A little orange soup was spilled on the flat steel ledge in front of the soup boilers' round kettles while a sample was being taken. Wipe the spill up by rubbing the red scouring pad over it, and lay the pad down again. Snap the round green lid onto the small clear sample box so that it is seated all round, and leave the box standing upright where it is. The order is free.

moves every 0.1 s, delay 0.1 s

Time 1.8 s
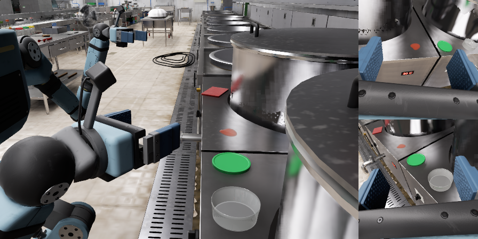C523 R487543359562507578579498438094e391613310 L459531551592507461461494408094e379620576

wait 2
L502498498500502498500
L505494495500505496500e504498501
L509490492499508494500e506496503
L512487489498510492500e509495502
L513483488497512489500e511495501
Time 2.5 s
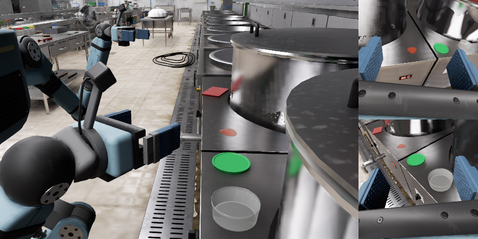C523 R487543359562507578579498438094e391613310 L461528549589502455455496411094e380619576

L516479488496513487500e513494502
L518476489494513485500e515492502
L520473491491513483500e516492502
L523470496487511482500e518490503
L528469503484508483500e519489503
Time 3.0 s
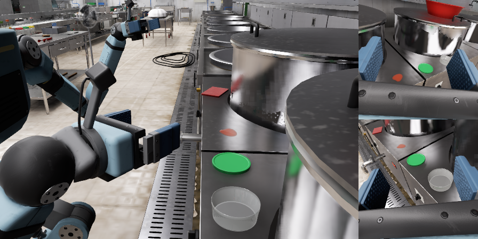C523 R487543359562507578579498438094e391613310 L470516543573475436434503424094e388615578

L534470511481504484500e520487503
L541474519478499487500e520486504
L549480527477493492500e520485504
L557489535476488497500e520482504
L564499541477483503500e519480505
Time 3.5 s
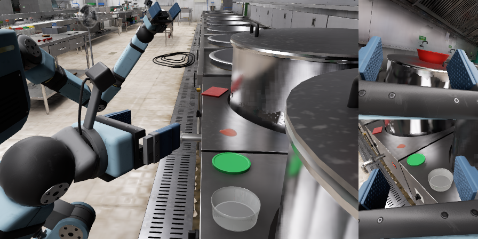C523 R487543359562507578579498438094e391613310 L491501551559436451432494427094e400607580

L569512546479479510500e518479507
L571525549482476516500e517477508
L569537551486474522500e515474510
L563547552490473528500e514473510
L554556553494474533500e511473511
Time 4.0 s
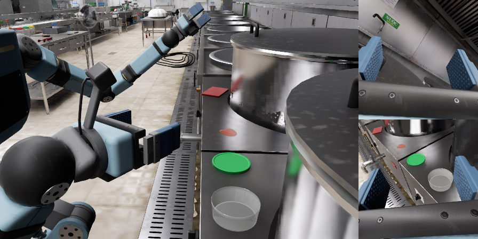C523 R487543359562507578579498438094e391613310 L528509576581442502471456415094e410595583

L543562552497477537500e510472511
L530564549499480539500e509473510
L518563546500484540500e507473510
L507561543500487540500e506474509
L497556538499491538500
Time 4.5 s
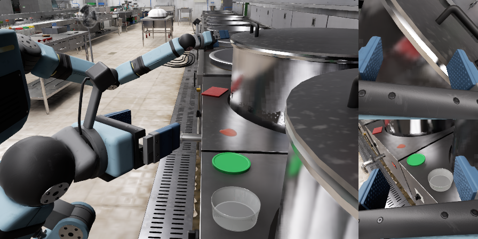C523 R487543359562507578579498438094e391613310 L549542603591504541539455419094e416581588

L496558536498493536500
L486544528498496532500
L480531521498498528500e501485505
L481526517497499523500e500485506
L485522514496500519500e500488504
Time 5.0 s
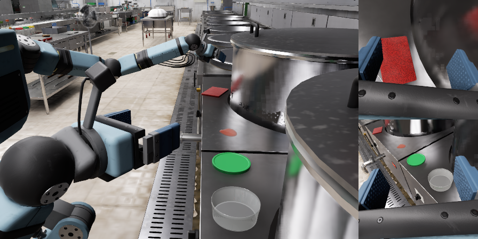C523 R486543358562507578579498438094e391613310 L543568620566557549565488425094e417571591

L488515510497501514500e501492502
L491509506498501509500e500494502
L495504503499500505500
L498502501
hold
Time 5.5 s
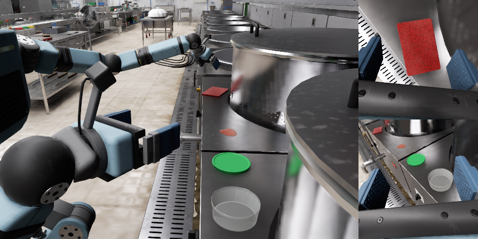C523 R487543359562507578579498438094e391613310 L538576625551573545566500425094e417567593

hold
L507512506501501499477
L514525513501502498460
L516531515502502498460
L516529515502502497460
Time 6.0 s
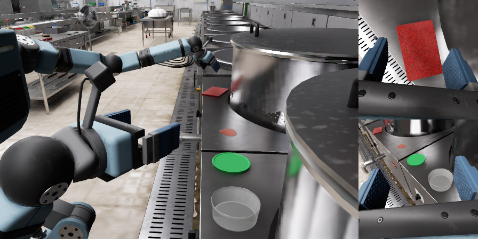C523 R487543359562507578579498438094e391613310 L540581628553572545565500424069e419568591

L515528514502502497475
L515529514503502497477
L516530514503503497500
L515528514502502497495
L510523509501501498500
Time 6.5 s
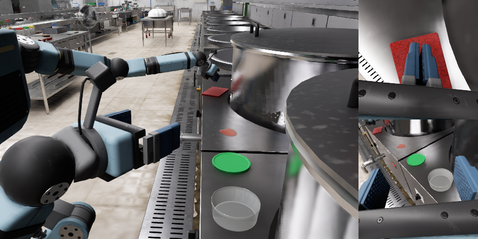C523 R487543359562507578579498438094e391613310 L549597636558567546562500421004e427570583

L505518504501501499500
L502516502
L501514500
L500509499
hold
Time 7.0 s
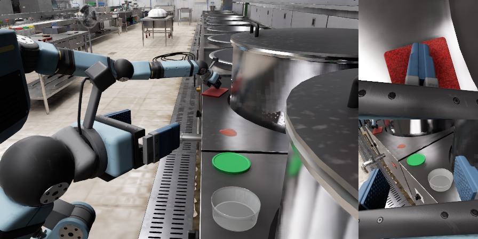C523 R486543358562507578579498438094e391613310 L552607639560565546561500420000e433570577

L500506501
hold
L500505499
L497505489
L494505477
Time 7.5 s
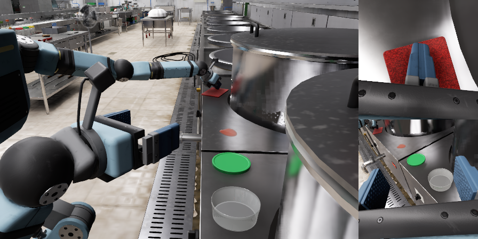C523 R487543358562507579579498438094e391613310 L552607638560565546561500420000e431572579

L492505466499500501500
L491505458498500502500
L490505454
L490505453499500502500
L490505454499500502500
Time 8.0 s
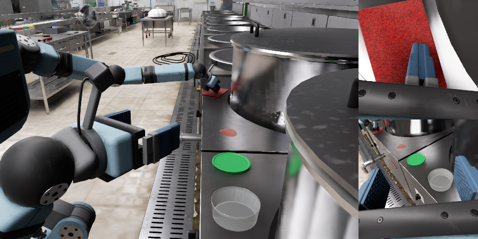C523 R487543358562507579579498438094e391613310 L547607616559566545561500420000e419580586

L490506454498500502500
L490505453
L491502452499500502500
L492500451
L494500453499500501500
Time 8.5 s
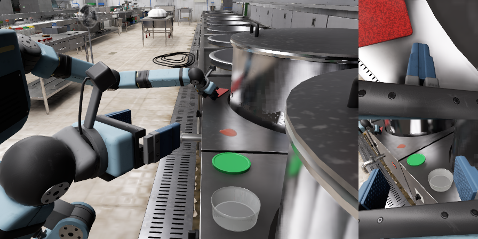C523 R487543359562507579579498438094e391613310 L542609593558569544561500420000e416584586

L495501453499500501500
L497500453499500501500
L499501451499500502500
L501501452499500502500
L503500453
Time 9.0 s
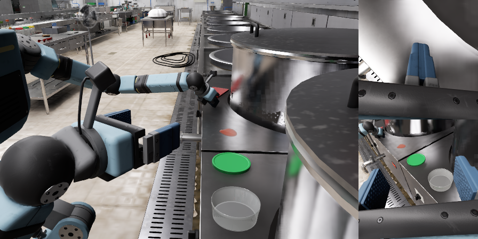C523 R487543359562507578579498438094e391613310 L540609567556571543561500420000e420588580

L505500453499500501500
L506500453
L506500454499500501500
L505500454499500501500
L505500456499500501500
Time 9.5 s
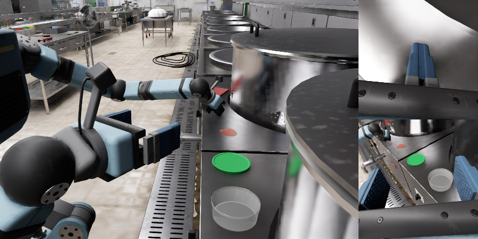C523 R487543359562507578579498438094e391613310 L543609539555573541561500420000e431592564

L503500473
L501500491
hold
R500500500 L500501501
hold
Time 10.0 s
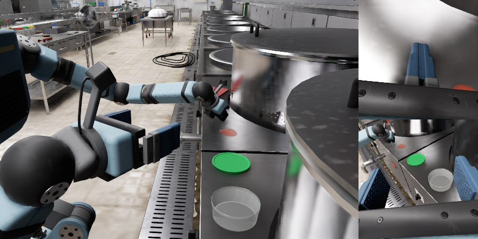C523 R487543359562507578579498438094e391613310 L544609529554573541561500420000e434592560

hold
hold
L500500501
hold
hold
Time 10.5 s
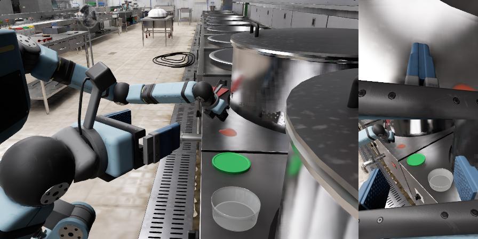C523 R487543359562507579579498438094e391613310 L544609529554573541561500420000e434592560

hold
L497488511
L493477523
L493477533500500501500
L494485539e488494522
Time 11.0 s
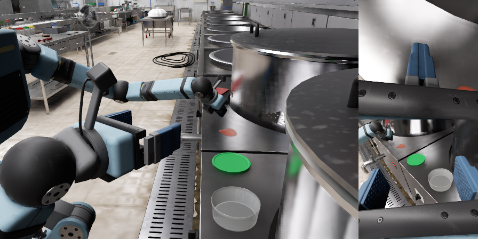C523 R487543359562507579579498438094e391613310 L542604534554573541561500420000e432590564

L495491546499501501500
L495495550498501502500
L496496552
L496497551499501501500
L496498551499501502500
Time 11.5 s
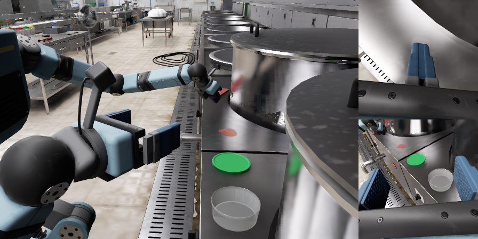C523 R487543358562507579579498438094e391613310 L539599562553576539560500420000e422585580

L496498551499501502500
L499498550499501501500
L502499549499501501500
L505501548
L508503546499500501500
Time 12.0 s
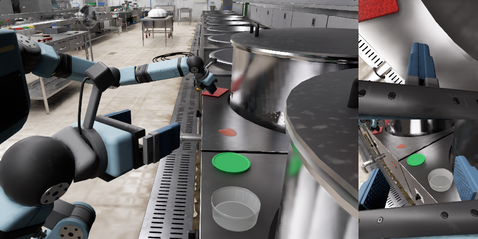C523 R487543359562507579579498438094e391613310 L538598587551578536558500419000e418581587

L511504546499500502500
L512504545
L512505545499500501500
L512506544499500501500
L512506539
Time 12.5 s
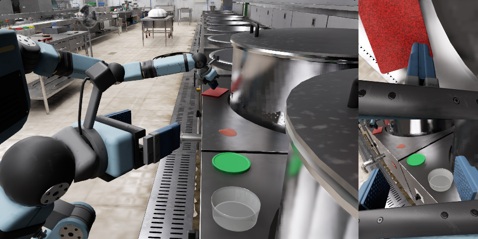C523 R487543359562507578579498438094e391613310 L544600613549580534558500418000e423575585

L510507533500500501500
L506511519
L502514505
L500515500
L500514499
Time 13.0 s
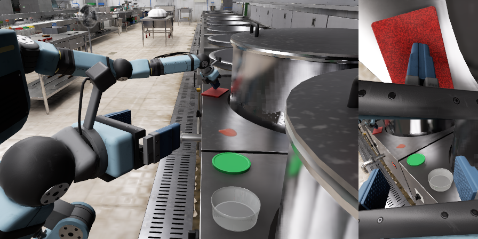C523 R487543359562507578579498438094e391613310 L548606627548581534558500418000e431571579

L501509499
hold
hold
hold
L493505499
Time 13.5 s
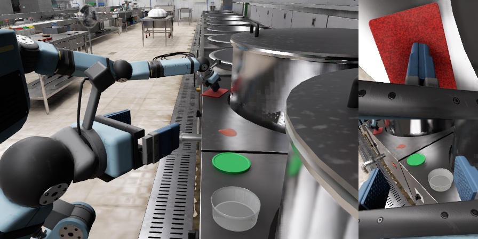C523 R486543358562507579579498438094e391613310 L548608627548581534558500418000e431571579

L486505497
L484506493
L488506487
L492506481
L495506479
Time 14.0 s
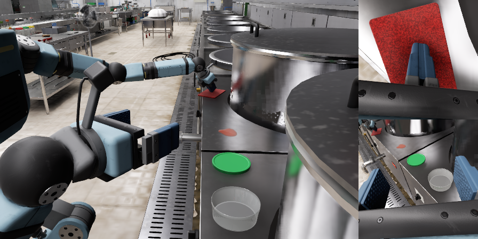C523 R486543358562507579579498438094e391613310 L542608624549580534558500418000e423576585

L497506485
hold
hold
hold
L500505486
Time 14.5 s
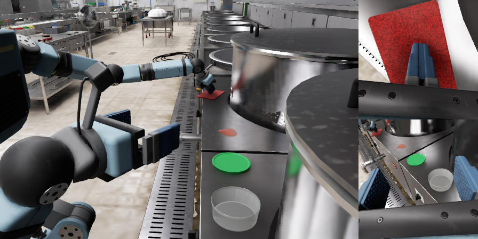C523 R486543358562507579579498438094e391613310 L540608619548580535558500418000e420578587

L499505473
L498506462
L498506455
L497506450
L497507450
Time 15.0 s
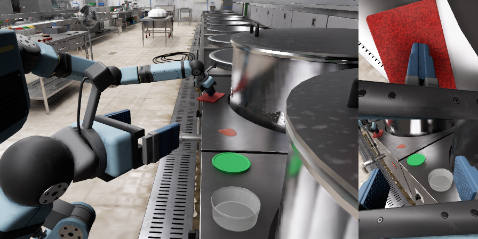C523 R486543358562507579579498438094e391613310 L539608604548580535558500419000e417581587

L498506451
L498506450
L498506450
L498506449
L499506449e509513483
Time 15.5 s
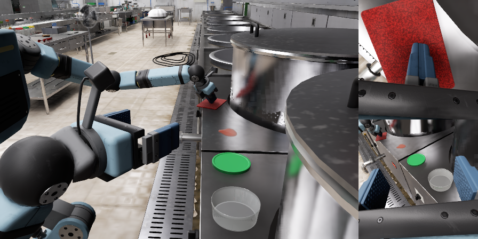C523 R486543358562507579579498438094e391613310 L538608578548580535558500418000e419585583

L501506450
L504505451
L505505450
L506506450
L507505450
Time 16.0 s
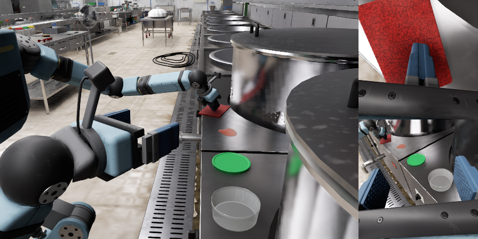C523 R486543358562507578579498438094e391613310 L539608550548581534558500418000e427590571

L507506450
L507507454
L504507470
L502506488
hold
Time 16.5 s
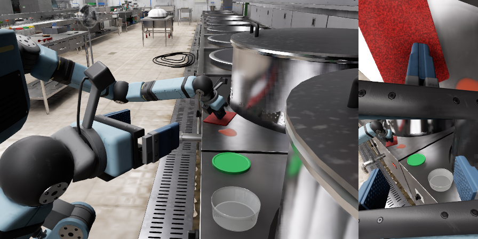C523 R487543358562507579579498438094e391613310 L541608530548581535558501418000e434592561

L501505499
L501505498
L501505493
L502505486
L503506480
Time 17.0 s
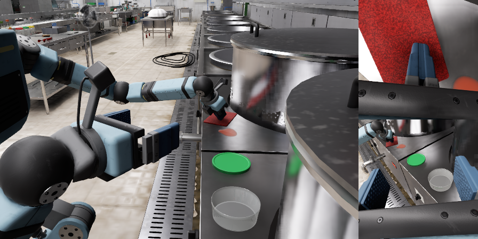C523 R486543359562507578579498438094e391613310 L542608528548581534558500418000e435592559

L503506477
L503505476
L502505476
L502505475
L503506475
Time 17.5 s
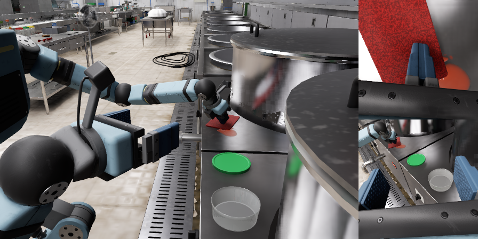C523 R486543359562507579579498438094e391613310 L543608518548581534558500418000e438592553

L503506476
L503506476
L503506475
L502505475
L502506476
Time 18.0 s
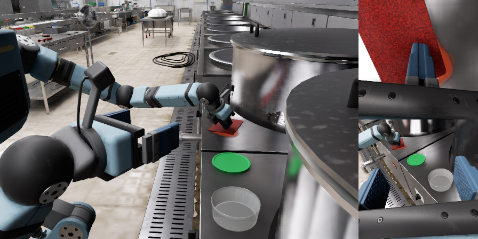C523 R486543359562507578579498438094e391613310 L544608505548581534558500418000e441592545

L503506476
L503505476
L502506475
L503505476
L503505476
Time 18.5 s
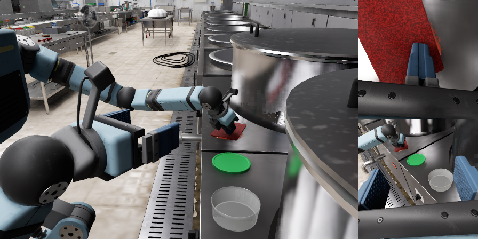C523 R486543359562507578579498438094e391613310 L545608493548581535558501418000e445591536

L503505476
L502505475
L502506476
L504505479
L512505495
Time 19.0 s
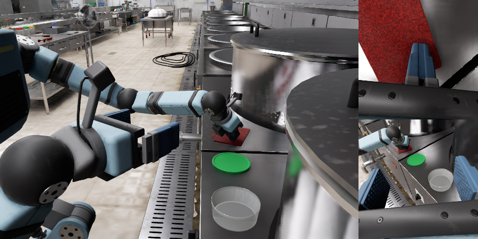C523 R486543359562507578579498438094e391613310 L547608481548581534558500418000e448590527

L518505514
L513505531
L501505538
L487506534
L477505523
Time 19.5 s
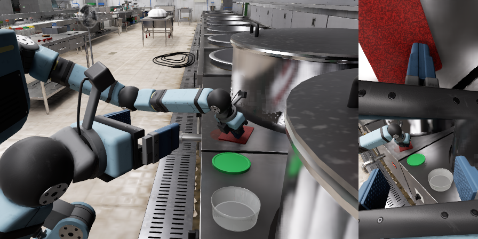C523 R486543358562507578579498438094e391613310 L551608488548581534558500418000e448588530

L475505504
L477506486e492513499
L487506471
L499506463
L514505468
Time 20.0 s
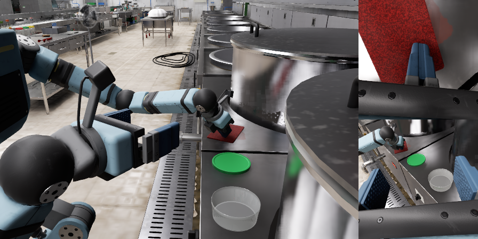C523 R486543359562507579579497438094e391613310 L540608487549581534558500418000e444594535

L523506478
L526506498
L523505516
L514505531
L501505538
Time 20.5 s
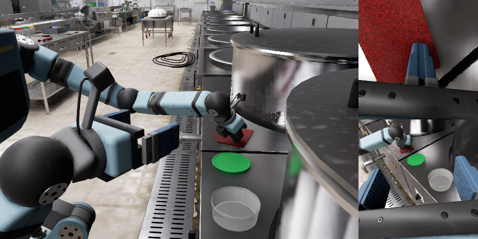C523 R486543358562507578579498438094e391613310 L550608481548581534558500418000e449588524

L487505535
L478506524
L475505504
L477505486
L487506470
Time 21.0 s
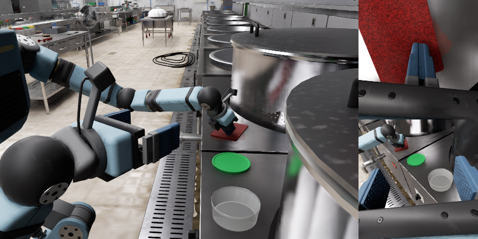C523 R486543359562507579579498438094e391613310 L543608493549581534558499418000e444593537

L499506462
L513506467
L521504479
L514505501
L503505522
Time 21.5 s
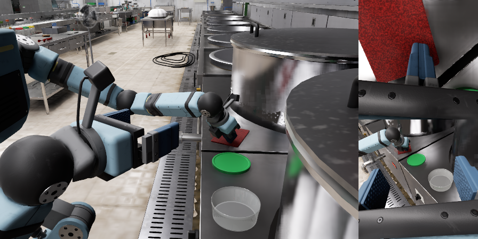C523 R486543359562507579579498438094e391613310 L545608478548581534558500418000e447591525

L498505539
R501500502 L496505545
L495505547
L495506548
L495506548
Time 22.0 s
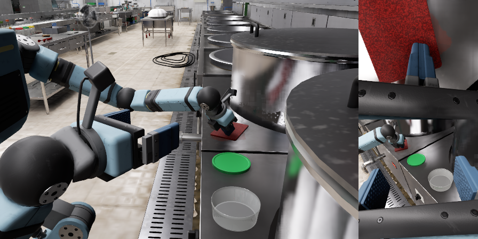C523 R486543358562507579579498438094e391613310 L543608495548581533557499418000e443592539

R501501500 L495506547
L495507548
L494507548
L495506548
L495507547
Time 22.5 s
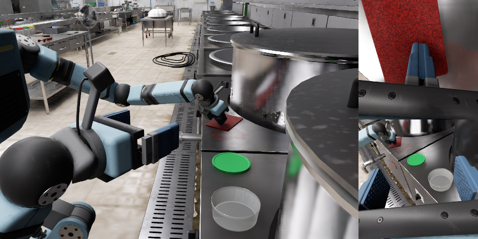C523 R486543358562507579579498438094e391613310 L540608519549581533557499418000e436593556

L495507541e485502522
L497507532
L499505519
L500505509
hold
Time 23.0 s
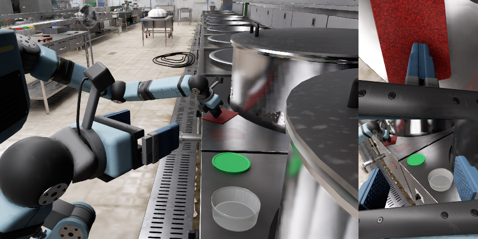C523 R486543358562507579579498438094e391613310 L538608536548581533557499418000e429592566

L500505504
L500504504
R501500501 L501497504
L503490503
L509487502
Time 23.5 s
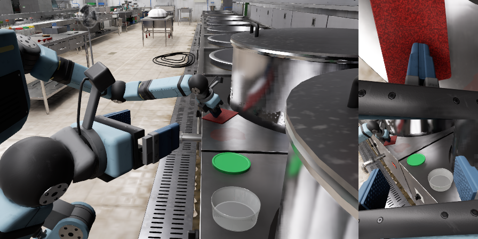C523 R487543359562507578579498438094e391613309 L538607537548581534558500418000e430591567

L515490501
L519499501
L518507501
L511512501
L503513501
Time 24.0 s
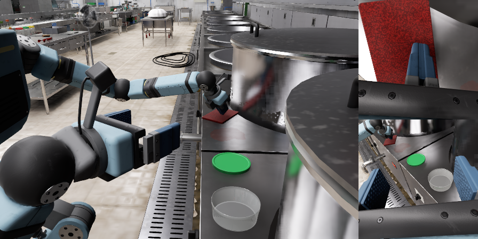C523 R487543359562507578579498438094e391613309 L546606538548581534558500418000e434589562

L494509506
L488507515
L484506529
L484506541
L488506546
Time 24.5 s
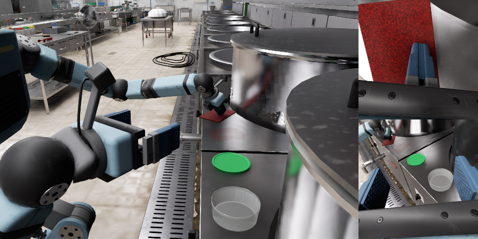C523 R486543358562507579579498438094e391613310 L542608543549581534558500418000e430590567

L492506548
L495507549
L497507550
L498507549
L501507550
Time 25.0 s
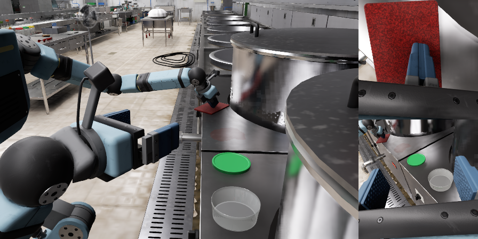C523 R486543358562507579579498438094e391613310 L538608567549581533557499418000e421587580

L504506549
L505506549
L508507549
L510507547
L511506547
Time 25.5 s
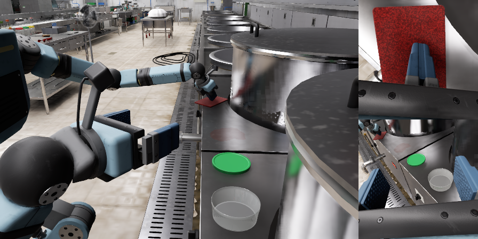C523 R486543358562507579579498438094e391613309 L540608595548581533558499418000e419581585

L512506547
L513505546
L512506544
L511507538
L508506529
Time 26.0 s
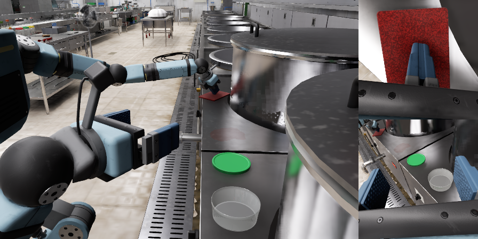C523 R486543358562507578579498438094e391613309 L546608616548581533558499418000e426576582

L505506517
hold
hold
hold
L499490500
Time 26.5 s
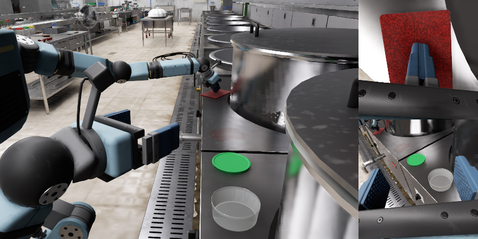C523 R486543358562507579579498438094e391613309 L548608624548581534558500418000e430573579

L498476496
L496469486
L493472474500502500500
L490482460500505500500
L488490448500507500500
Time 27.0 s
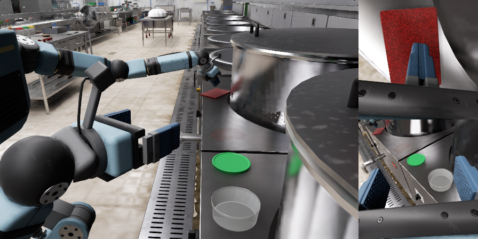C523 R487543358562507579579498438094e391613309 L546597618548581534557500418000e426572584

L487493442500507500500
L488493441499507500500
L490494441499508500500
L491496440500508500510
L493497439500508500507
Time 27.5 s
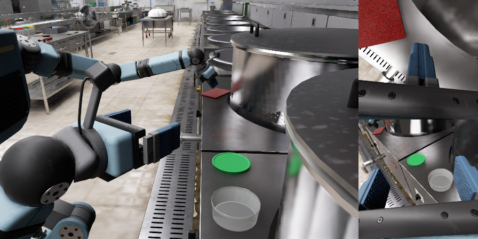C523 R487543359562507579579498438094e391613309 L540592587553580527545500411000e418577588

L495498439499509500507e506511489
L498500438499510500500
L499501438500510500506
L500501439500509500500
L500501439500509500500
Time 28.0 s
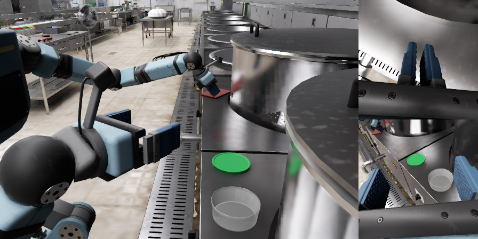C523 R487543359562507579579498438094e391613309 L537591553557580518530500404010e422583582

L500501438500510499500
L500501439500510499505
L500502439499510500500
L501501439499509500503e517508470
L500501439500509500500e517508468
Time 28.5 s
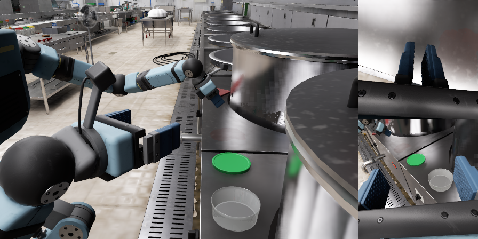C523 R487543359562507578579498438094e391613309 L537592520560580507512500401015e431586570

L500501439500510500503
L500501440500510499500
L500501440500510499503
L499501439500509500500
L499501439500509500503
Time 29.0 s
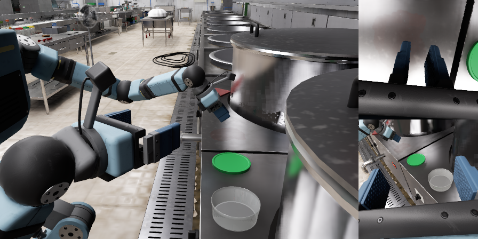C523 R487543359562507578579498438094e391613310 L538593486561579496493500400024e440589552

L500501439500510499500
L499501439500510499503e511501461
L499501440500509500500
L499501444500509500500
L500500465499506499500
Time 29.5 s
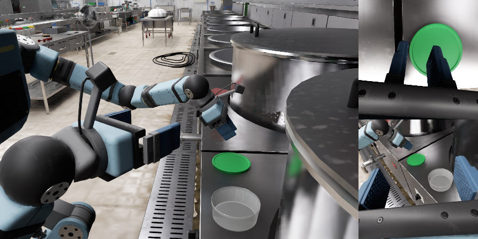C523 R487543359562507578579498438094e391613310 L538593452559579486476500403030e448588531

L500500489
hold
hold
L504511500
L508523500
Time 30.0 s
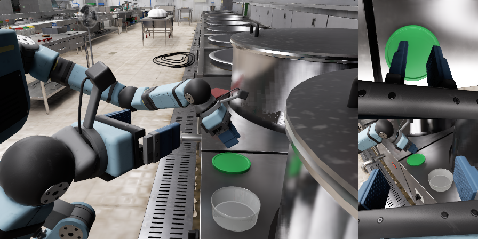C523 R487543359562507578579498438094e391613309 L538593443559579482471500404030e449587525

L509528500
L508524500
L504520499500500500500
L501516500
L500509500
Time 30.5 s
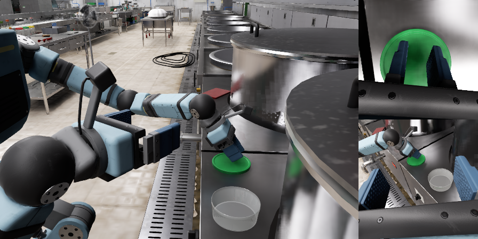C523 R487543359562507578579498438094e391613310 L542606443559579482471500404030e448590523

hold
hold
L489505502
L479505503
L475505503
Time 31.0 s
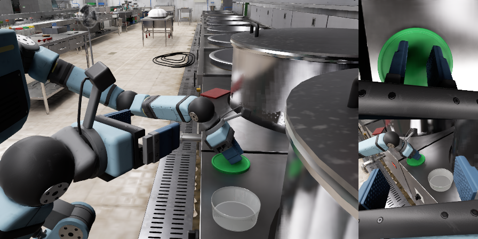C523 R487543359562507579579498438094e391613310 L540607443560578482471500404030e447592524

L475505502
L475505502e491512510
L476504502e491511509
L485504502
hold
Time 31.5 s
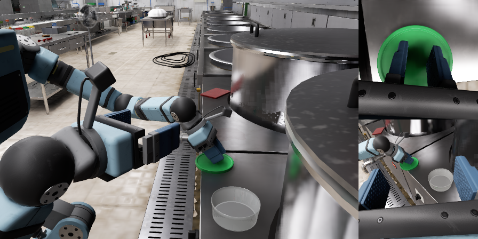C523 R487543359562507579579498438094e391613310 L527607444560578482471500404030e443597531

hold
hold
Le502496503
Le507486509
Le511478513
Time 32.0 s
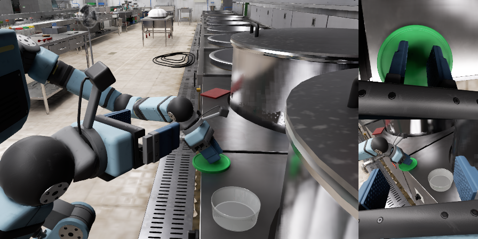C523 R487543359562507579579498438094e391613310 L526607444560578482471500404030e443596532

Le511475513
Le511474512
L500495501
L499485501
L496480501496498500500
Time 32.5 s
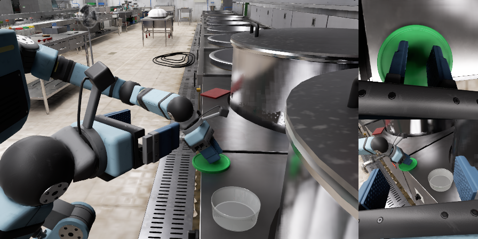C523 R487543359562507578579498438094e391613310 L525606444559579482471500404030e448585538

L492484502490495499500
L487493503483492497500
L483500503477490496500
L481502504475489496500
L481502505474489496500
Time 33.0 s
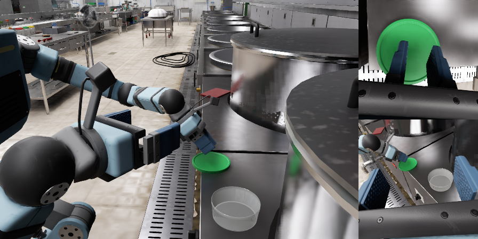C523 R487543359562507579579498438094e391613309 L520600445565570471481477404030e443590544

L481503505474489496500
L481503505475488496500
L481502504475488496500
L481502504474489495500
L482502505474489495500
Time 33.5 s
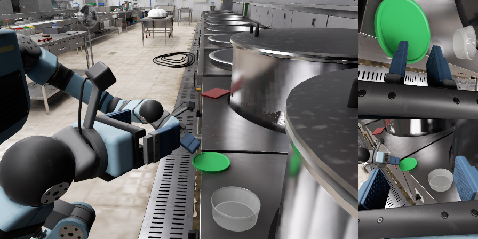C523 R487543359561507579579498439094e391613309 L509601448577547457497435424030e426609551

L483503506475489496500
L487506504476489496500e451542477
L492509502476489496500
L497512501477489496500
L501514501478489496500
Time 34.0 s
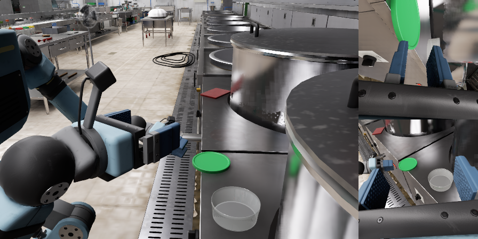C523 R487543359562507579579498438094e391613309 L501604450590518459503406466030e396634537

L503516501478489496500
L504517501478490496500e458519447
L502512500486493498500e475510466
L500505499495497499500e490503486
Le498501496
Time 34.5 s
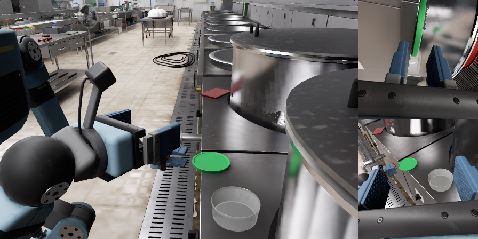C523 R487543359562507579579498438094e391613310 L502611451596501471500400499030e380642518

hold
hold
hold
hold
L501499499
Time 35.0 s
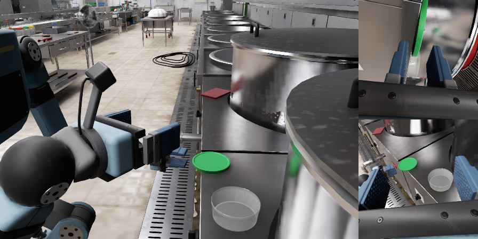C523 R487543359562507579579498438094e391613309 L502611451596500472500400500030e379642517

hold
hold
L506500498
L513500496
L516501495
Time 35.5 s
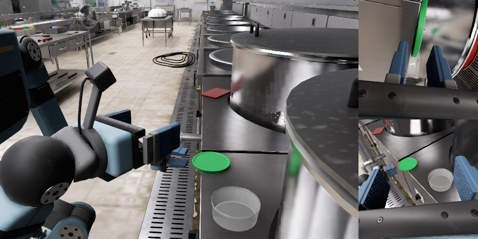C523 R487543359562507578579498438094e391613309 L504611450596500472500400500030e381642517

L514501496
L508500498
hold
hold
L500500500500500500470
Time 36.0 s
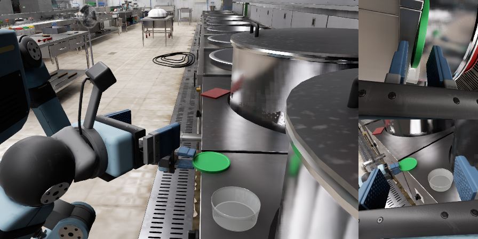C523 R487543359562507579579498438094e391613309 L509611449596500472500400500030e385641515

hold
hold
hold
hold
hold
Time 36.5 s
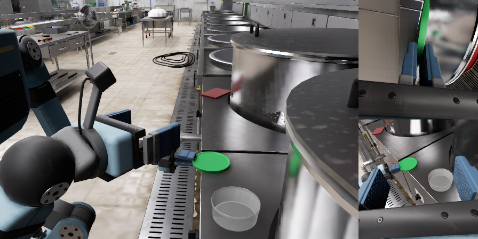C523 R487543359562507579579498438094e391613309 L509611449596500472500400500009e385641515

L505485495
L511470490
L513466486
L512469482500501501500
L510475471501502503500
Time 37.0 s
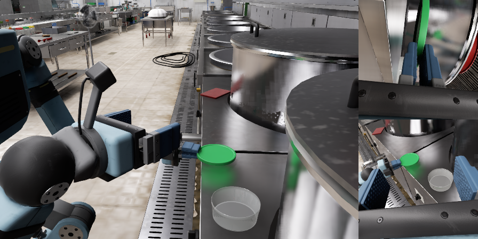C523 R487543359562507578579498438094e391613309 L514599444596500472500400500009e397637512

L508482460502502504500
L505486453502503505500
L504487451502503505500
L504491452502503505500
L503496453502504505500e513486467
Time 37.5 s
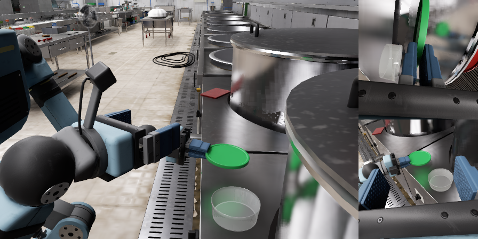C523 R487543359562507578579498438094e391613309 L518591423594508468507400497009e408631500

L502501455502504505500e509486468
L501504457502503505500e508486471
L500506457502503505500e510485474
L500506460501503505500e517483485
L500504476e515488496
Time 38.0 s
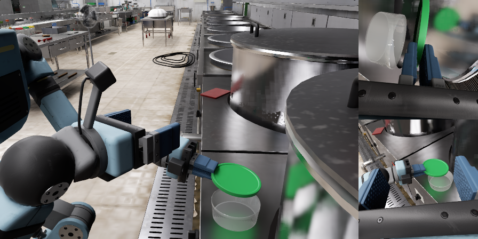C523 R487543359562507578579498438094e391613309 L519591398591518462516402493009e414623483

L500501493
hold
hold
hold
hold
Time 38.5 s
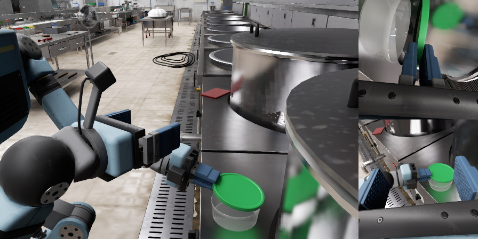C523 R487543359562507578579498438094e391613309 L519592392590520461519402492009e418619482

hold
L500500501
hold
hold
hold
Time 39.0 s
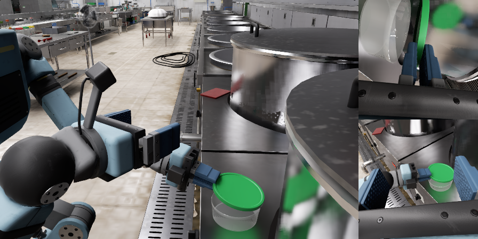C523 R487543359562507579579498438094e391613309 L519592392590520461519402492009e418620482

L500504500
L500508499
L500509499
L500508500
L498505501
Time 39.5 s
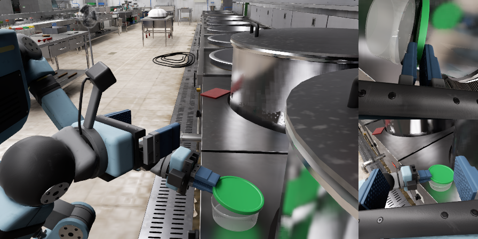C523 R487543359562507579579498438094e391613309 L519595392590520461519402492009e417620482

L496502502500500499510
L497500501500500499507
hold
hold
hold
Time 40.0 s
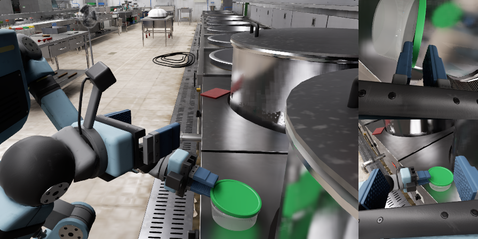C523 R487543359562507579579498438094e391613309 L518596392590519461518402492016e416621483

L496501502
L493504504
L494508503
L496511502
L494507502
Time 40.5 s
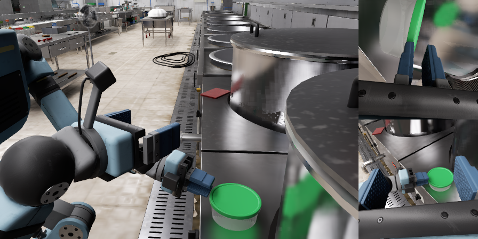C523 R487543359562507579579498438094e391613309 L516598393590519461518402492016e414623484

L493502503
L495500502
hold
hold
hold
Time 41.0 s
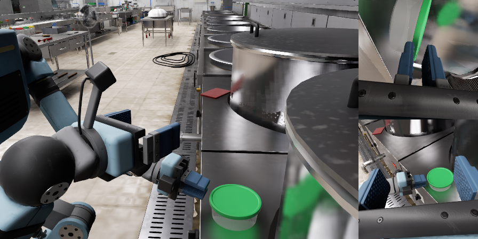C523 R487543359562507579579498438094e391613309 L513600394590519461518402492016e412625485

hold
hold
L500500499
hold
hold
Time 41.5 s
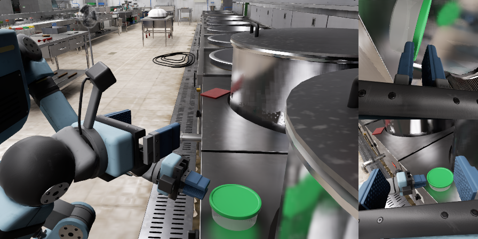C523 R487543359562507579579498438094e391613309 L513600394590519461518402492016e412625485

hold
L500490500503500507495
L501482500506500514493
L509484495507500517500
L518493491508500517500e531469486
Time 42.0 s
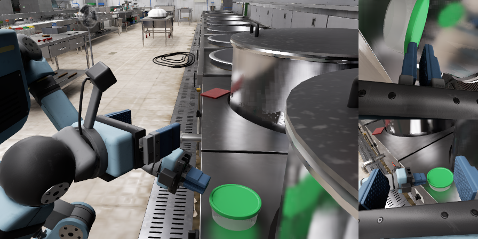C523 R487543359562507579579498438094e391613309 L513596394588530462528405488007e416622484

L525498488508500516500e535463488
L528500488507500516493e537458489
L527501488506500516500e533456488
L524503490506500514500e528457490
L514508494504500509500e515474495
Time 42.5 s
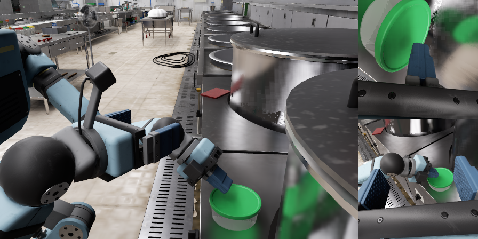C523 R487543359562507578579498438094e391613309 L527594388573560468555420476000e434601476

L505513499
L501514500
L501510500
L500508500
L500511500
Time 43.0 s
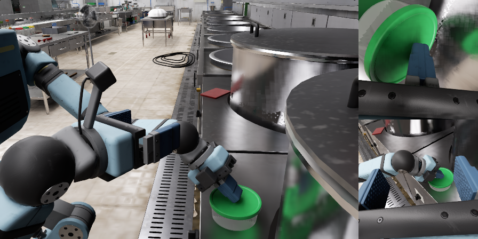C523 R487543359562507578579498438094e391613309 L530599386569567470561425474000e438595475

L500514500
L500517500
L500516500
hold
hold
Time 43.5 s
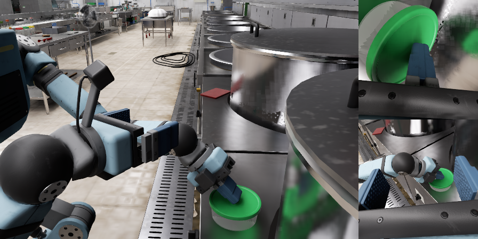C523 R486543359562507578579497438094e391613309 L530600386570565470560424474000e437596475

L500501500
L499487501501500503512
L493477505
L483471510500500500539
L472475517
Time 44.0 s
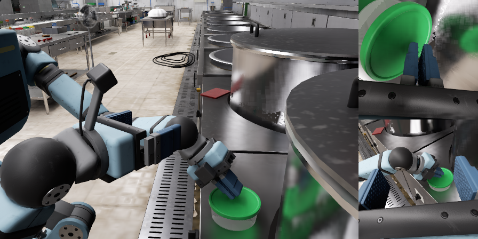C523 R487544358562507579579498438094e391613309 L529595387568567470561426474012e438595476

L464480522500500500534
L460481525
L458481525500500501534
L458481525
L462482523
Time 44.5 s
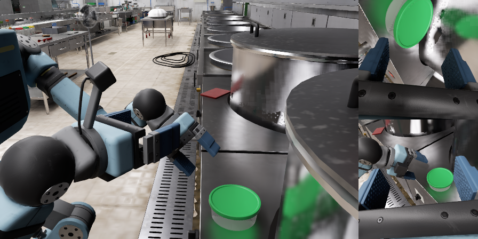C523 R487543359561507579579498438094e391613309 L507581400568567470561426474094e435606488

L477489515501500500500
L492497505
hold
hold
hold
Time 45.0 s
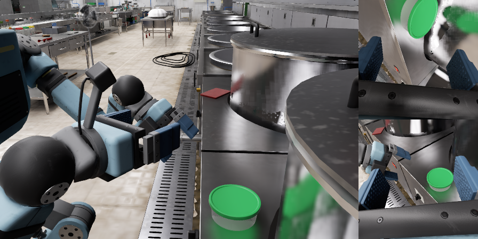C523 R487543359562507579579498438094e391613309 L499577405568567470561426473094e434608491

hold
hold
hold
hold
hold
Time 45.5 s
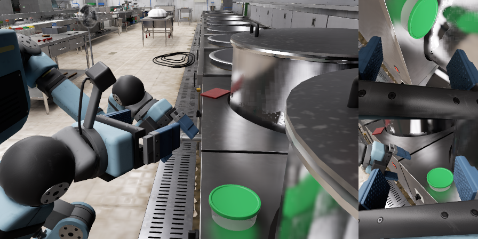C523 R487543359562507579579498438094e391613309 L499577405568567471561426473094e434608491

hold
hold
hold
hold
hold
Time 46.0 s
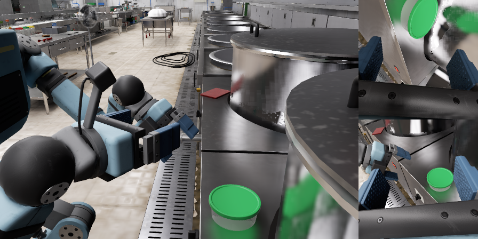C523 R487543359562507579579498438094e391613309 L499577405568567471561426473094e434608491

hold
hold
hold
hold
hold
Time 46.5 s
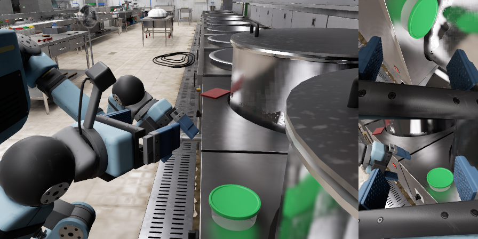C523 R487543359562507579579498438094e391613309 L499577405568567471561426473094e434608491

done
